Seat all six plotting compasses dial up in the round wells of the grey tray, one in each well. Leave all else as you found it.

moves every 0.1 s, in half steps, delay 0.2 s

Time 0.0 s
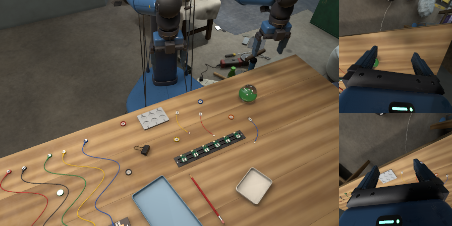C550 R499659437500600500599500516094e464624505 L596663463500600500599500516094e564627532

hold
B501500500
B504498500
L500500500 B509497500
B513495500
B517494500
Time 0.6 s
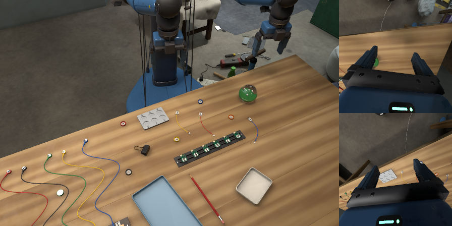C550 R499658436500600500599500516094e464624503 L596663461500600500599500516094e564627530

B520492500
B524491500
B527490500
B529489500
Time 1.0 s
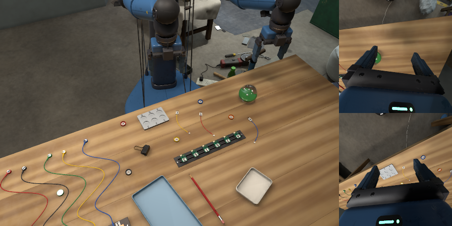C550 R497659426500600500599500516094e462624494 L594663452500600500599500516094e562627521

B532488500
B534487500
B535487500
B536486499
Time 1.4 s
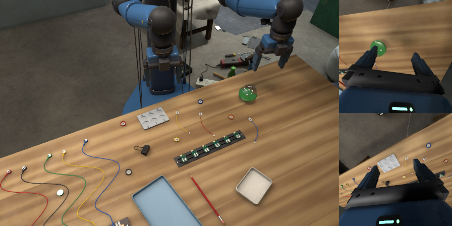C550 R495659412500600500599500516094e459624479 L591663437500600500599500516094e559627506

B537486499
B537486500
B536487500
B535487500
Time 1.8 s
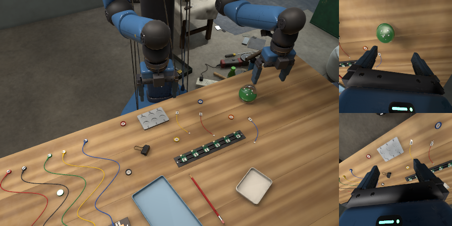C550 R491659395500600500599500516094e456624462 L588663420500600500599500516094e556627489

B533487500
B531488500
B529489500
B526490500
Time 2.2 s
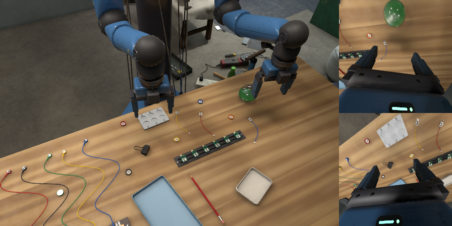C550 R488659379500600500599500516094e453624447 L585663404500600500599500516094e553627474

B523492500
B520493500
B516494500
B512495500
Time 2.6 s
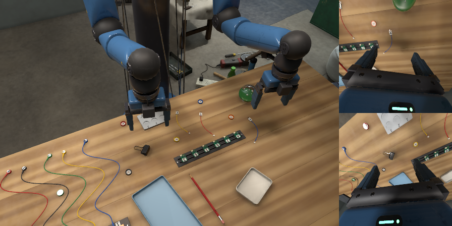C550 R486659368500600500599500516094e451624436 L582663393500600500599500516094e551627463

B507497500
B503499500
hold
hold
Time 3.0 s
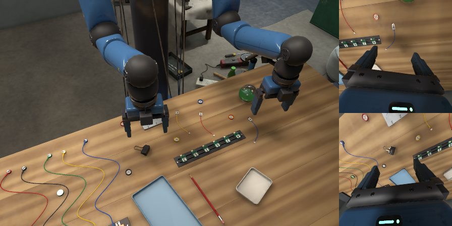C550 R485659364500600500599500516094e450624432 L582663390500600500599500516094e550627459

hold
hold
hold
R496500496500500500460 L490500497500500500460
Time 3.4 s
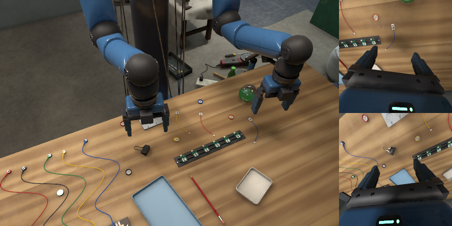C550 R485659365500600500599500516094e450624432 L582663390500600500599500516094e550627459

R494502495500500500460 L479500498500500500460
R489506490500498500460 L462502497500498500460
R485512486500494500500 L445506493500494500500
R483522480500492500460 L430514488500492500460
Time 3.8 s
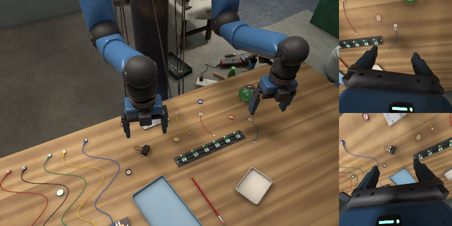C550 R484659363500600500599500517084e449623431 L577663389500600500599500517087e548628460

R483530480500490500462 L418522486500490500460
R482536482500490500500 L411530487499490502500
R482538482500490500500 L411534487499490502500
R484538483498490499500 L411538487500488500500
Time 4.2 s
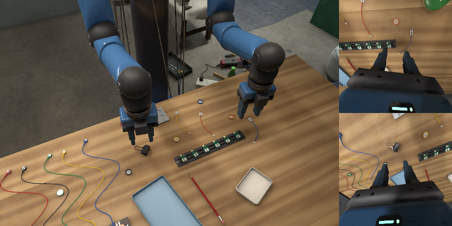C550 R480665359500600501597500523034e449623430 L562667387501600501597499523037e545628462

R486538484498490499500 L411540487500488500500
R485538486500490500500 L411536487499490502500
R484538483500488500500 L409532486499490502500
R484538483500488500500 L407520485499490502500
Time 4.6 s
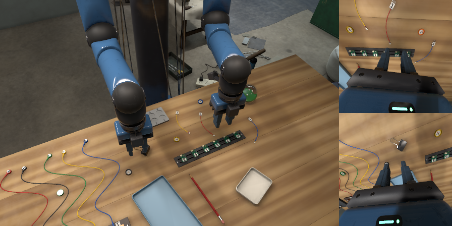C550 R476674355500600500595500531031e447623429 L540676384501600501595499532033e540629462

R483536480500490500500 L405508484499490502500
R480528477498490499500 L410508484499490502500
R478520476498490499500 L417516488499490502500
R480516481499490502500 L432520489499490502500
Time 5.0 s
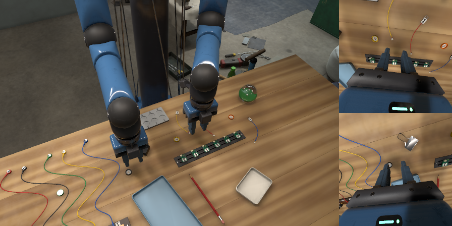C550 R472682351500600501592499540031e446622426 L520680381501600500592499539033e535628458

R487514487499490502500 L450524493499490502500
R495512493 L471520495499492502500
R499508497500496500500 L487516498
R500504500 L496508500500498500500
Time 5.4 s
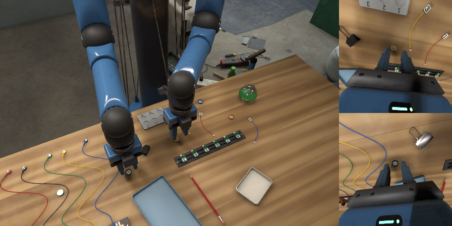C550 R469685347500600500589500545031e446621424 L509685379500600500589500545033e532627455

L499504502
hold
L500500500
R500500500
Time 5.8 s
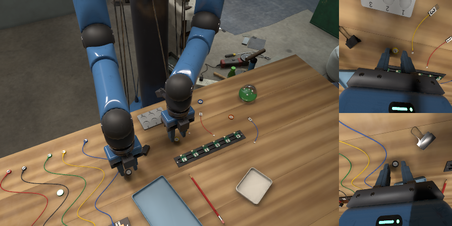C550 R469686347500600500589500546031e446620423 L508686379500600500588500547033e532626455

hold
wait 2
R500508500 L500506500
R500514500498500499500 L498514499
R500516500 L498516499
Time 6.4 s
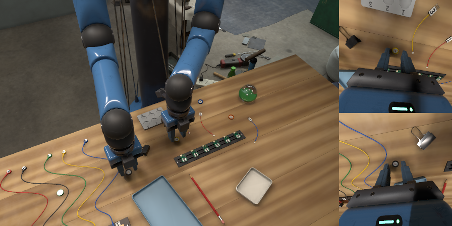C550 R469687347500600500589500546031e446620423 L508687379500600500588500547033e532626455

R498514499 L500514500
R500510500 L500510500
R500504500 L500504500
hold
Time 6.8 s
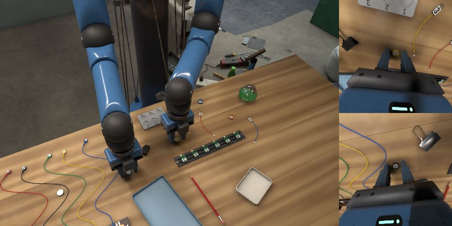C550 R469690347500600500589500546031e446620423 L508690379500600500588500547033e531626454

R500500500500500500468 L500500500500500500468
L500500500
hold
hold
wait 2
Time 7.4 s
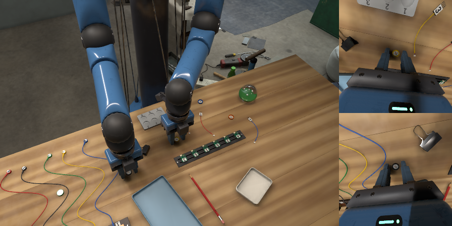C550 R469691347500600500589500546023e446620423 L507690378500600500588500547029e531626454

hold
hold
R500490500 L500490500
R499480502 L498480504
R489468508 L490466511
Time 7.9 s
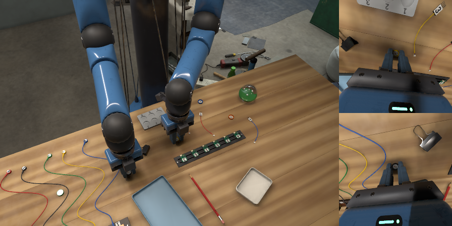C550 R469690347500600500589500546018e446620423 L507690378500600500588500547019e531626454

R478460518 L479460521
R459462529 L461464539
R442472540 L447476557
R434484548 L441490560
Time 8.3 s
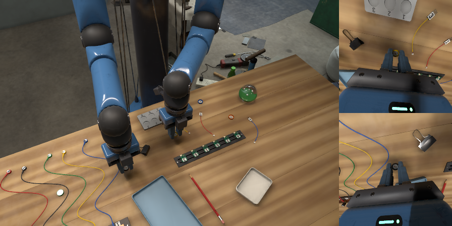C550 R466683350500600499589500546018e443623428 L504683382500600500588500547019e531627458

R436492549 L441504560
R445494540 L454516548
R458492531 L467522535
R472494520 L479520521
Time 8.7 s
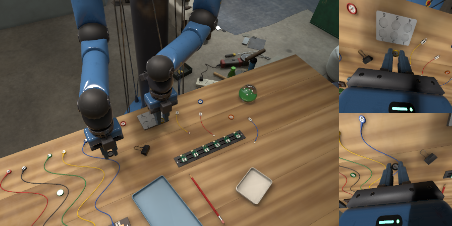C550 R454680358501600499589500546018e439627437 L493681393501600500588499547019e530628463

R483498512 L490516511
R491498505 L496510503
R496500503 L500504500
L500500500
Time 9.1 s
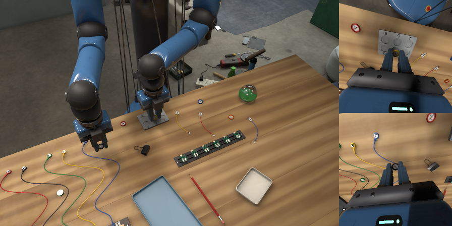C550 R447679363500600500589500546018e436628443 L488686399500600500588500547019e530629466

hold
hold
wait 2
L500506500499502502500
L500510500
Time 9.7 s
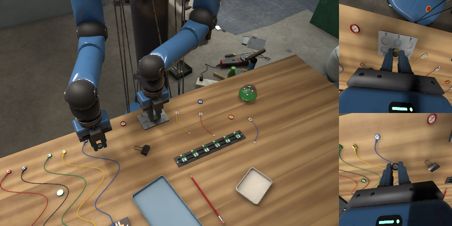C550 R446679364500600500589500546018e436628443 L488686399500600500588500547019e530629466

L500512500500500500500
L500510500
L500508500
L500506500500500500510
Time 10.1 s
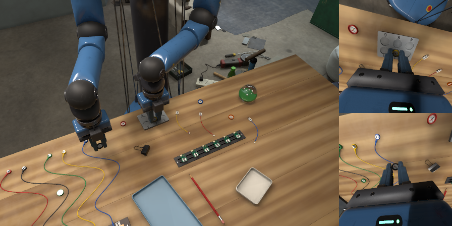C550 R446679364500600500589500546018e436628443 L488689399500600500589500546019e531629466

L500502500500500500507
hold
hold
hold
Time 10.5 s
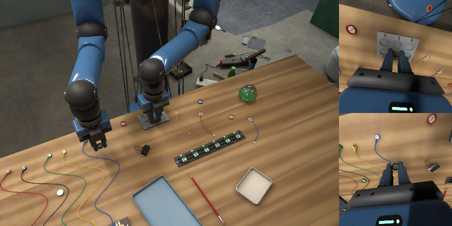C550 R446679364500600500589500546018e436628443 L488689399500600500589500546021e530629466

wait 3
R505498507 L500492500500500500506
R514498516 L504482502
R526500529 L513470509
R538500541 L528464520
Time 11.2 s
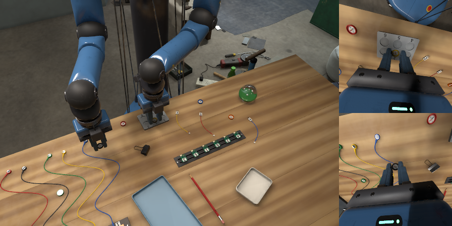C550 R447679365500600500589500546018e436629444 L488688398500600500589500546026e531629466

R551500554 L545464531
R559500565 L560472541
R564500570 L570482548
R567500571 L574490550
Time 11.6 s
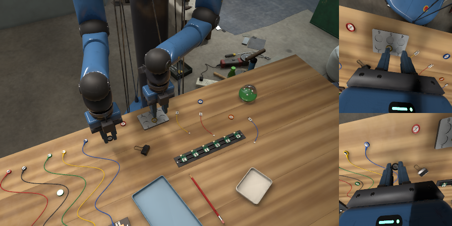C550 R456679375500600499589500546018e437630453 L495681403500600500589500546032e536630474

R566502573503500499500 L575496551
R566504570 L575500551
R563510567 L573500547
R558516562 L565500544
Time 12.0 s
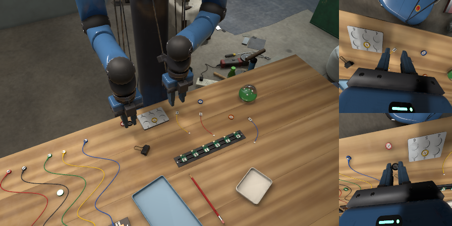C550 R471679390500600500589500546018e435631461 L512679415499600500589501546032e543630490

R547522550 L556500536
R533524537 L544500528
R521522521 L529500519
R511516510 L517500511
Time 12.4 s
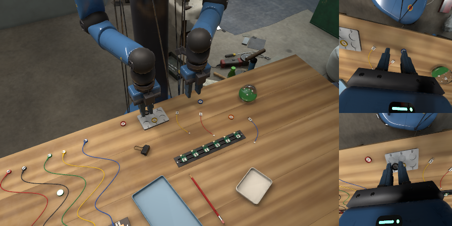C550 R482683403500600500589500546018e433631465 L525679423499600500589501546032e545628501

R504510502 L508500506
R500504500 L504500502
R500502500
hold
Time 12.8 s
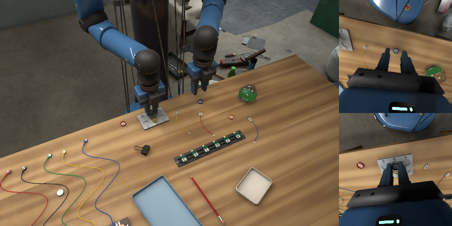C550 R485686405500600500589500546018e432631465 L529679426500600500589500546032e544628504

hold
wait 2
R500504500
R501510498
R500512500
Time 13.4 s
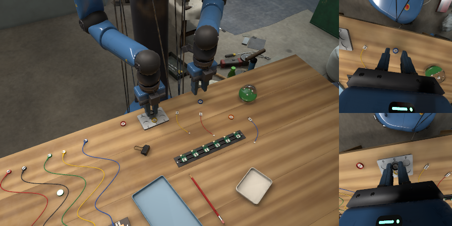C550 R485686405500600500589500546018e432631465 L529679426500600500589500546032e544628504

R500510500
R500508500
R500506500500500500510
R500502500500500500508
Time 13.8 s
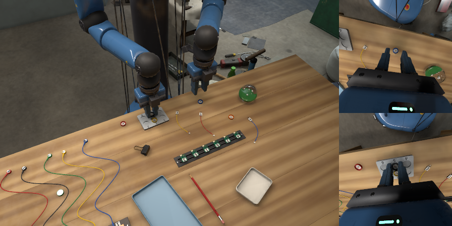C550 R485689404500600500589500546018e433631465 L529679426500600500589500546032e544628504

R500500500
hold
hold
hold
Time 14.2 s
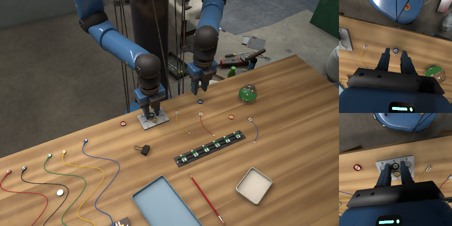C550 R485689404500600500589500546026e433631465 L529679426500600500589500546032e544628504

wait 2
R500492500500500500506 L501500498
R496482498 L504502497
R485470495 L504506497
R470464489 L504512497
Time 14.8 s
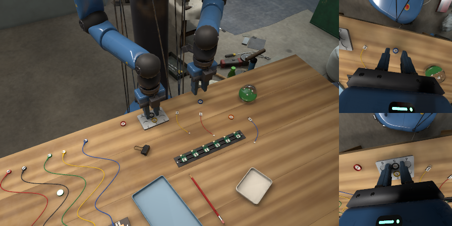C550 R485689404500600500589500546026e433631465 L529679426500600500589500546032e544628503

R451470482 L503516495
R434480476 L503518495
R424494473 L504518496
R427506473 L504518496
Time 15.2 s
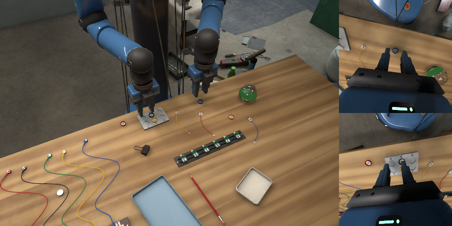C550 R476682401500600500589499546032e431631467 L530682424500600500589500546032e544628503

R442514478 L504514493
R457520483 L505510494
R473520491 L504506496
R487514496
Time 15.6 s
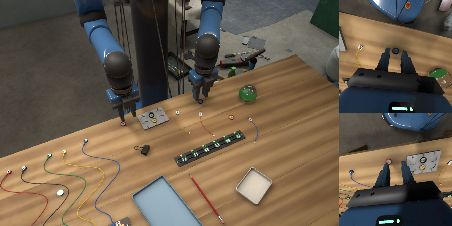C550 R462683396501600501589499546032e431630469 L531685423500600500589500546032e543628502

R496508498 L500502500
hold
R500502500
hold
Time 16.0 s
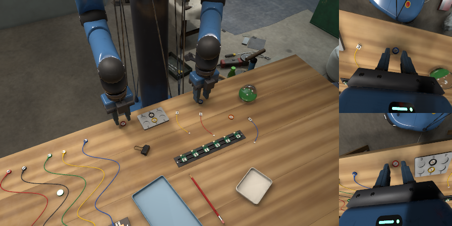C550 R459686395500600501589500546032e431630470 L531686423500600500589500546032e543628502

hold
hold
hold
R500508500 L500508500
R500516500 L500516500
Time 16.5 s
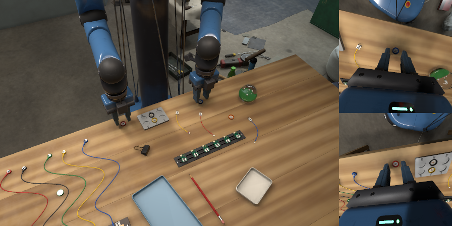C550 R459686395500600500589500546032e431630470 L531686423500600500589500546032e543628502

R500518500 L500518500
R500514500 L500514500
R500510500 L500510500
R500506500
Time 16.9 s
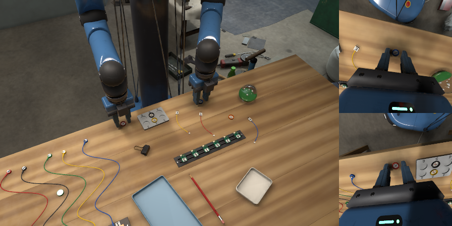C550 R459690395500600500589500546032e431630470 L531690423500600500589500546032e543628502

L500502500
hold
hold
R500500500498500499468 L500500500500500500468
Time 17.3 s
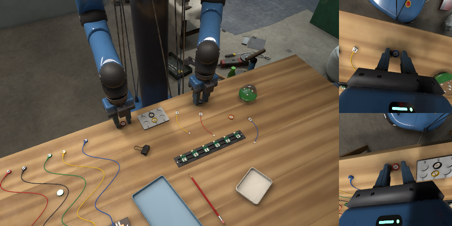C550 R459691395500600500589500546032e431630470 L531691423500600500589500546032e543628502

hold
hold
hold
hold
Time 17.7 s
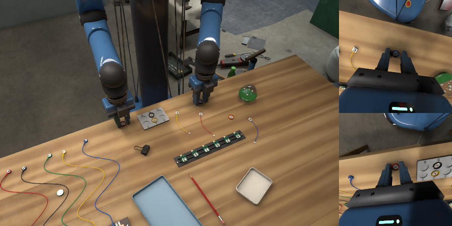C550 R459691395501600500589500546018e431630470 L531691423500600500589500546032e543628502

hold
hold
hold
R500490500 L500494500
R502480501 L500486500
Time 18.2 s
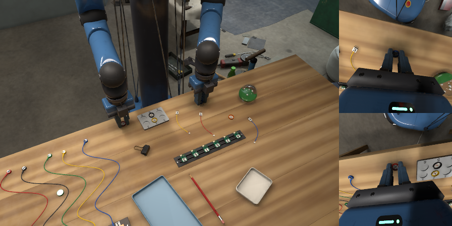C550 R459691395501600500589500546018e431630470 L531691423500600500589500546019e543628502

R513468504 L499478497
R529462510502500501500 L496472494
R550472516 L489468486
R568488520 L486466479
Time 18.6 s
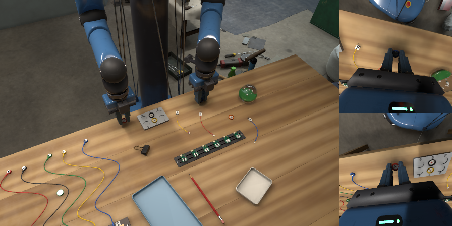C550 R462684396500600500589500546018e431630470 L531686422500600500589500546019e543628501

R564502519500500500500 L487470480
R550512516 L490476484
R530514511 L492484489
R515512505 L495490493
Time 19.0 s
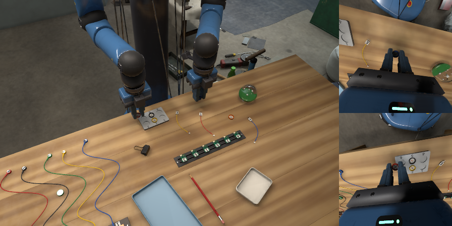C550 R475684400499600500589501546018e432631467 L528680418500600500589500546019e543629496

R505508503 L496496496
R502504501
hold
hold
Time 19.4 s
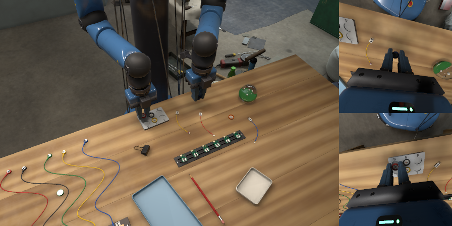C550 R477686401500600500589500546018e432631466 L527679417500600500589500546019e543630495

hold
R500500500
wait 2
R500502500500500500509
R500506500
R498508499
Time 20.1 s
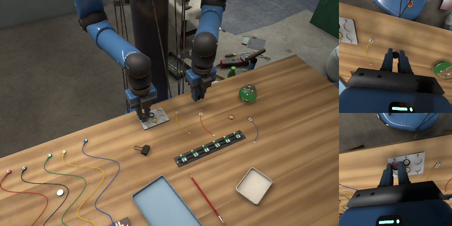C550 R478686401500600500589500546018e432631466 L527679417500600500589500546019e543630495

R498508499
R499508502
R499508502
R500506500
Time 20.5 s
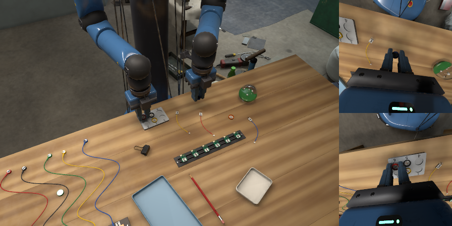C550 R477688401500600500589500546019e432631466 L527679417500600500589500546019e543630495

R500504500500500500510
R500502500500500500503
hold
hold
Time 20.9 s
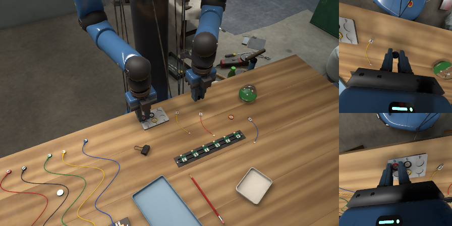C550 R477689401500600500589500546019e432631466 L527679417500600500589500546019e543630495

hold
hold
hold
R500490500500500500505 L496500498
R497478496 L491500496
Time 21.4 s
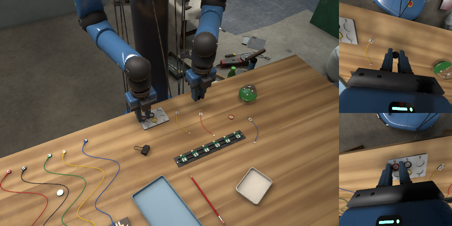C550 R477689401500600500589500546022e432631466 L527679417500600500589500546019e543630495

R488468483 L486500493
R474462467 L478500491
R459466448 L470500488
R446474433 L468502484
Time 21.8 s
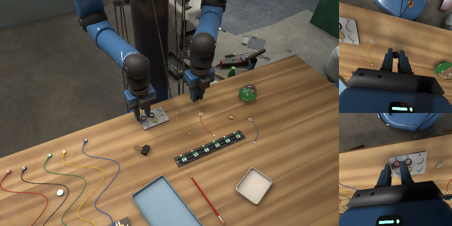C550 R475684398500600500589500546027e433631465 L525679416500600500589500546019e543630492

R438482422 L466502483
R434490418 L461500483
R434496418 L461498483
R434500418 L461498483
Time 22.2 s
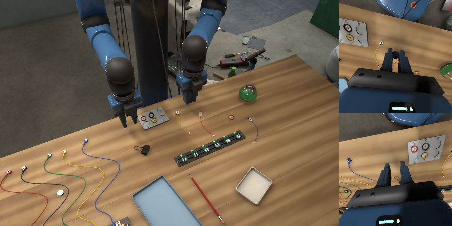C550 R465679386500600500589500546027e435631459 L518679413500600500589500546019e542630488

R432500417 L463500484
R433500415 L461500483
R434500416 L463502484
R434500416 L464504482
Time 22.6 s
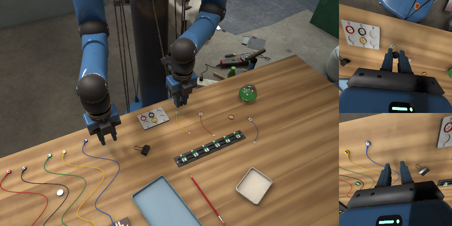C550 R450679367500600501589499546027e437629445 L510679409500600500589500546019e540631482

R434500418 L463508484
R434502418 L463512484
R436508422 L467514486
R442514427 L473516487
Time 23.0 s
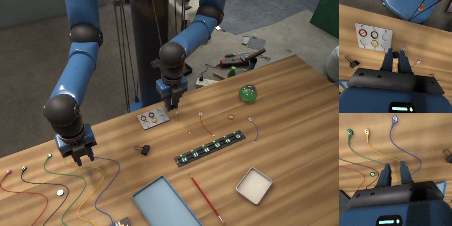C550 R434679347500600501589499546027e433622424 L501681405500600500589500546019e537630475

R455520442 L480518490
R468524457 L487516496
R481522475 L494512499
R492516489 L498508499
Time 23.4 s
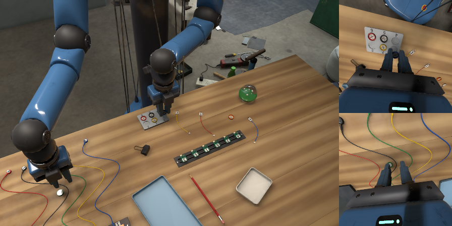C550 R422683333500600501589499546027e428613410 L495685403500600500589500546019e535630472

R497508496
L500500500
R500502500
hold
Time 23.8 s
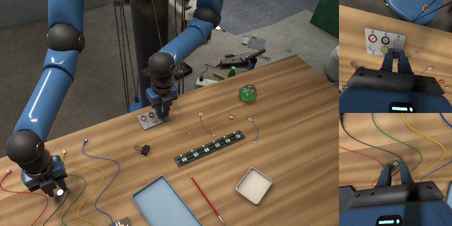C550 R420686330500600500589500546027e428611408 L495686402500600500589500546019e535630472

hold
hold
hold
R502508501 L499506502
R502516501 L498510504
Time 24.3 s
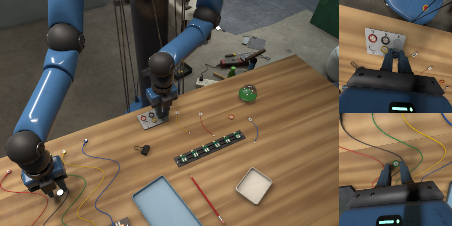C550 R420686330500600500589500546027e428611408 L495686402500600500589500546019e535630472

R500516500 L498512504
R500514500 L499510502
R500510500 L500508500
R500506500 L500506500
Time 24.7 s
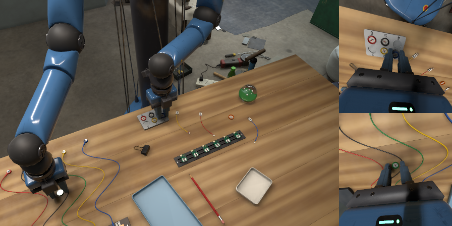C550 R420689330500600500589500546027e428611407 L495688403500600500589500546019e535630472

hold
hold
R500498500500500500473 L500498500500500500510
L502500501500500500503
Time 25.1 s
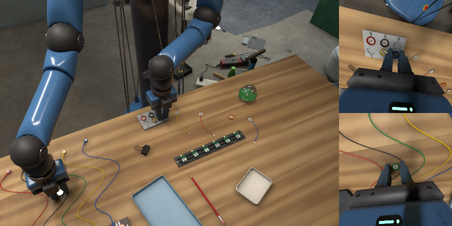C550 R420691330500600500589500546027e428610406 L494689403500600500589500546019e535630472

hold
hold
hold
hold
hold
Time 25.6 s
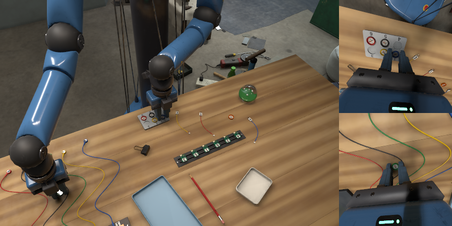C550 R420690330500600500589500546018e428610406 L495689403500600500589500546022e535630472

hold
R500490500 L499492502
R503478504 L502482501500500500510
R511466514 L511472501
R524458528 L524468501
R542460545 L544468502
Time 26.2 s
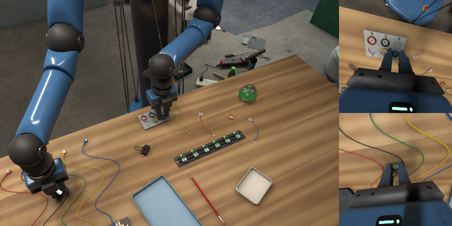C550 R421687330500600500589500546018e428613409 L495687403500600500589500546023e535630472

R558468562 L561472503
R566480573 L571478502
R571490578 L575486502
R573498578 L575492502
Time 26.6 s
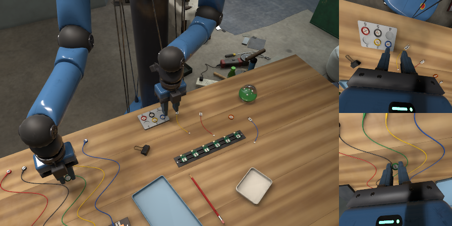C550 R431679341500600499589501546018e433621423 L506680403499600500589500546032e538631477

R571500578 L575496502
R571502578 L577498502
R573502578 L577500502
R574500581 L578500501
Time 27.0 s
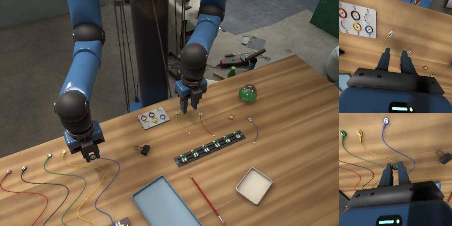C550 R446678358499600500589501546018e437627439 L522679403499600500589501546032e540631481

R572500580 L578500501
R571504578 L577504502499500497500
R572506576 L575510502
R568510574 L571514502
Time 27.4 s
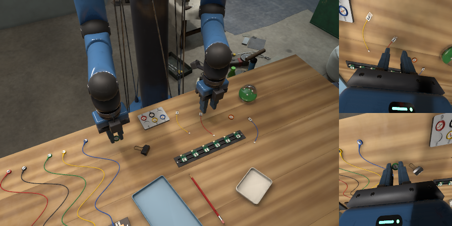C550 R462679375499600500589501546018e438630452 L539679404499600500589501546032e540631483

R561516566 L566518502
R549522553 L552520499
R538524541 L538522501
R523522525 L522518500
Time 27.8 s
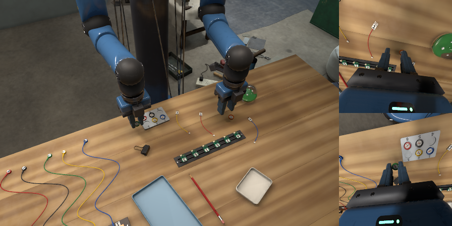C550 R476681390499600500589501546018e436631459 L554682404500600500589500546032e540631482

R510518512 L509512500
R503512504 L503506499
R502506501 L500504500
hold
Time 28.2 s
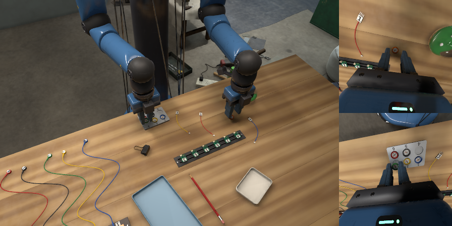C550 R480686395500600500589500546018e436631461 L559686404500600500589500546032e540631482

hold
hold
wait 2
R500504500 L498508499
R502510501 L497516501
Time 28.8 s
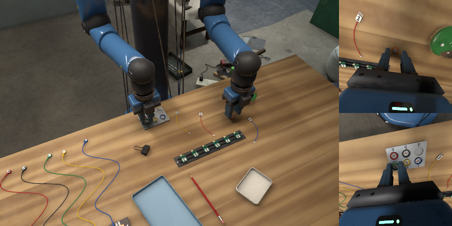C550 R481686395500600500589500546018e436631461 L559686404500600500589500546032e540631482

R502512501 L499516502
R501510503 L500514500
R499506502 L500510500
R500506500 L500506500
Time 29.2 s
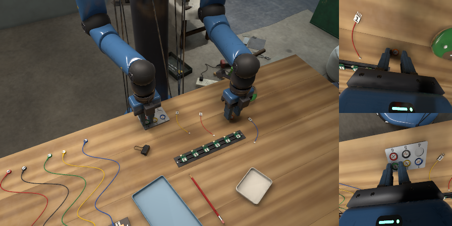C550 R481688395500600500589500546018e436631461 L558689404500600500589500546032e540631482

hold
hold
R500498500500500500510 L500498500500500500468
R500500500500500500503
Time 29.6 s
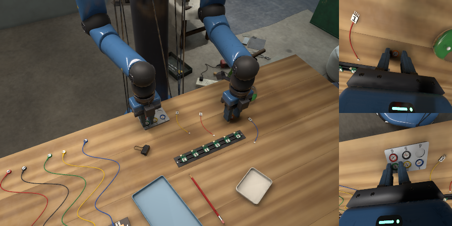C550 R481689395500600500589500546018e436631461 L558690404500600500589500546032e540631482

R500500500
hold
hold
hold
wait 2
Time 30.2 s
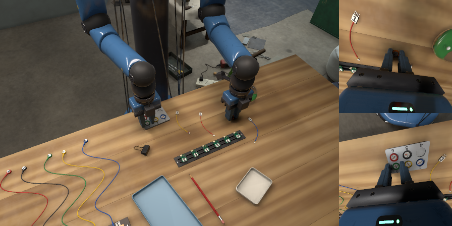C550 R481689395500600500589500546021e436631461 L558690404500600500589500546019e540631482

R499494502 L500490500
R499486502500500500540 L496478500
R495478497498500499540 L481466502
R488472492498500499540 L465458503
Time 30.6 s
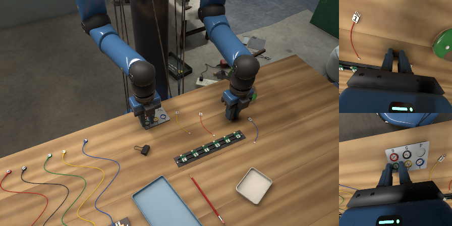C550 R481688395500600500589500546021e435631461 L558689404500600500589500546019e540631482

R478470485500500500540 L439462506
R470470476500500500540 L414470507
R461476472500500500540 L401480507
R455484469502500501540 L397490505
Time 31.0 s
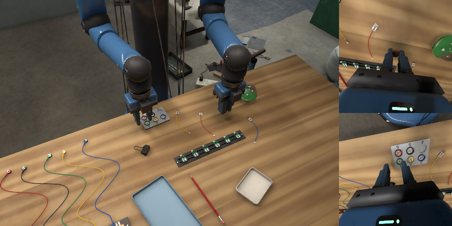C550 R476682392500600499589500546047e435631460 L545680405501600500589499546019e540631484

R456488467502500501532 L394496506
R458486468 L394498506
R460478469 L393502505
R461470470 L393506505
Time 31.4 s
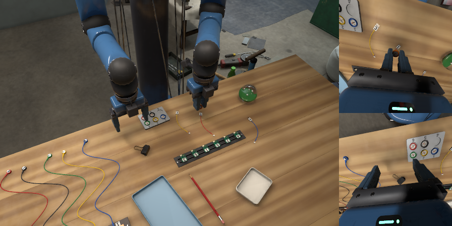C550 R467678385501600501589499546094e436630458 L522679407501600500589499546019e541631484

R461472472 L399510506
R462476472 L408514506
R469484478 L426522506
R476490481 L445524504
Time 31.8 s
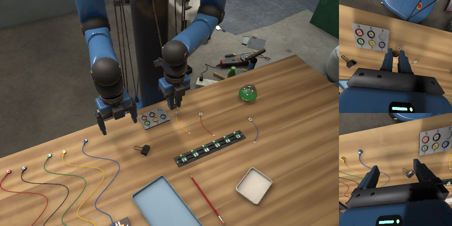C550 R458673379501600500589499547094e436630454 L501681408501600500589499546019e538631478

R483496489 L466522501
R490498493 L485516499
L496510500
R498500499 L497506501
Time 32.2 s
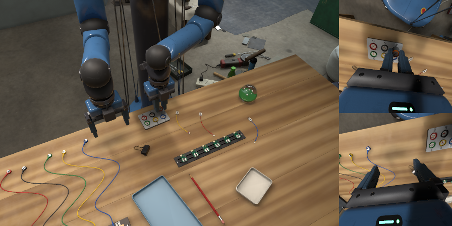C550 R454671376500600500589499546094e436630452 L492685408501600500589499546019e536630475

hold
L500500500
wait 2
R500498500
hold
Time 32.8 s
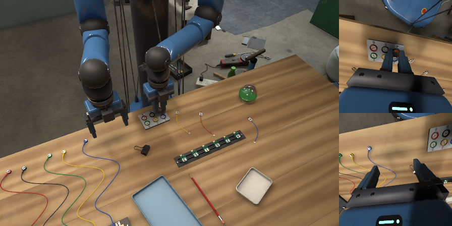C550 R454671375500600500589500546094e436630451 L492686408500600500589500546019e536630475

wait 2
L502502501500500500508
L502504501
L502508501
L501508503
L501508503
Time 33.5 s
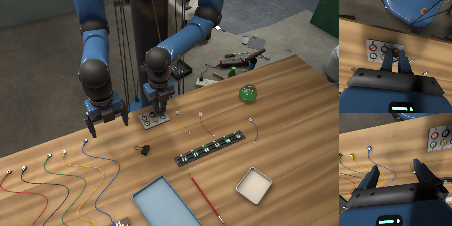C550 R454671375500600500589500546094e436630451 L492687408500600500589500546019e536630475

L502506501
L500506500
L500506500500498500510
L500502500500498500503
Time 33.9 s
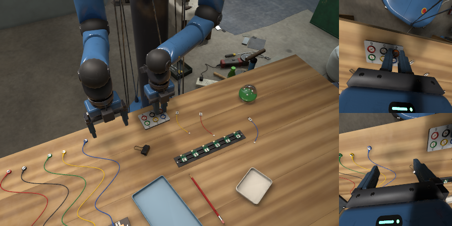C550 R454671375500600500589500546094e436630451 L493689409500600500589500546019e536630475

L500500500
hold
hold
hold
hold
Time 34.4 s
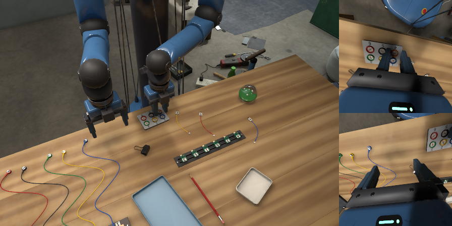C550 R454671375500600500589500546094e436630451 L493689409500600500588500547025e536630475

hold
L502490501500500500540
L505478503500500500540
L518468509500500500540
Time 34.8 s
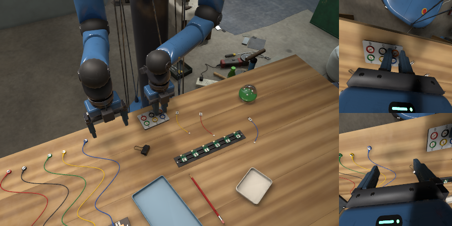C550 R454671375500600500589500546094e436630451 L493688409500600500588500547022e536630476

L536460518500500500540
L554456527500500500540
L566454533500500500540
L565452532500500500540
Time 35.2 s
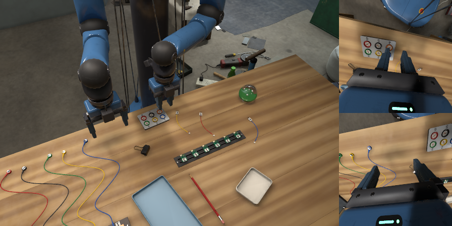C550 R454671375500600500589500546094e436630451 L500680412500600500588500547047e540631481

L554452527500500500533
L543462521
L536476518
L525488512
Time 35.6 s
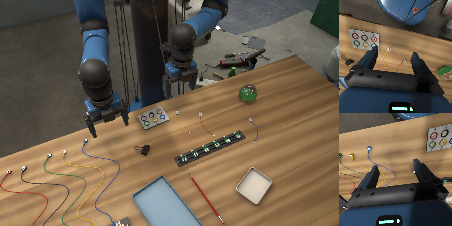C550 R454671375500600500589500546094e436630451 L512670418499600499588501547094e544630490

L514496507
L507498504
hold
hold
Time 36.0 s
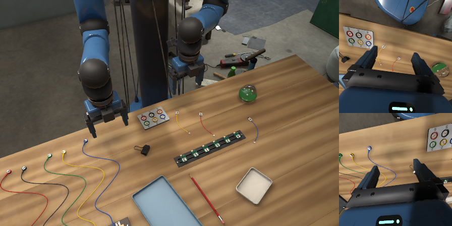C550 R454671375500600500589500546094e436630451 L516669420500600500588501547094e544630492

hold
hold
hold
hold
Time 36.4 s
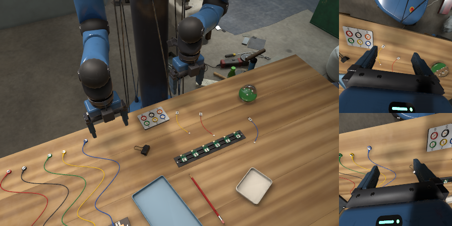C550 R454671375500600500589500546094e436630451 L516669420500600500588500547094e544630492

hold
hold
hold
hold
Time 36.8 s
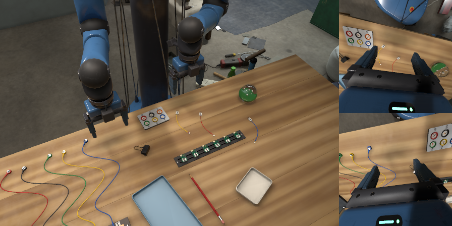C550 R454671375500600500589500546094e436630451 L516669420500600500588500547094e544630492

done
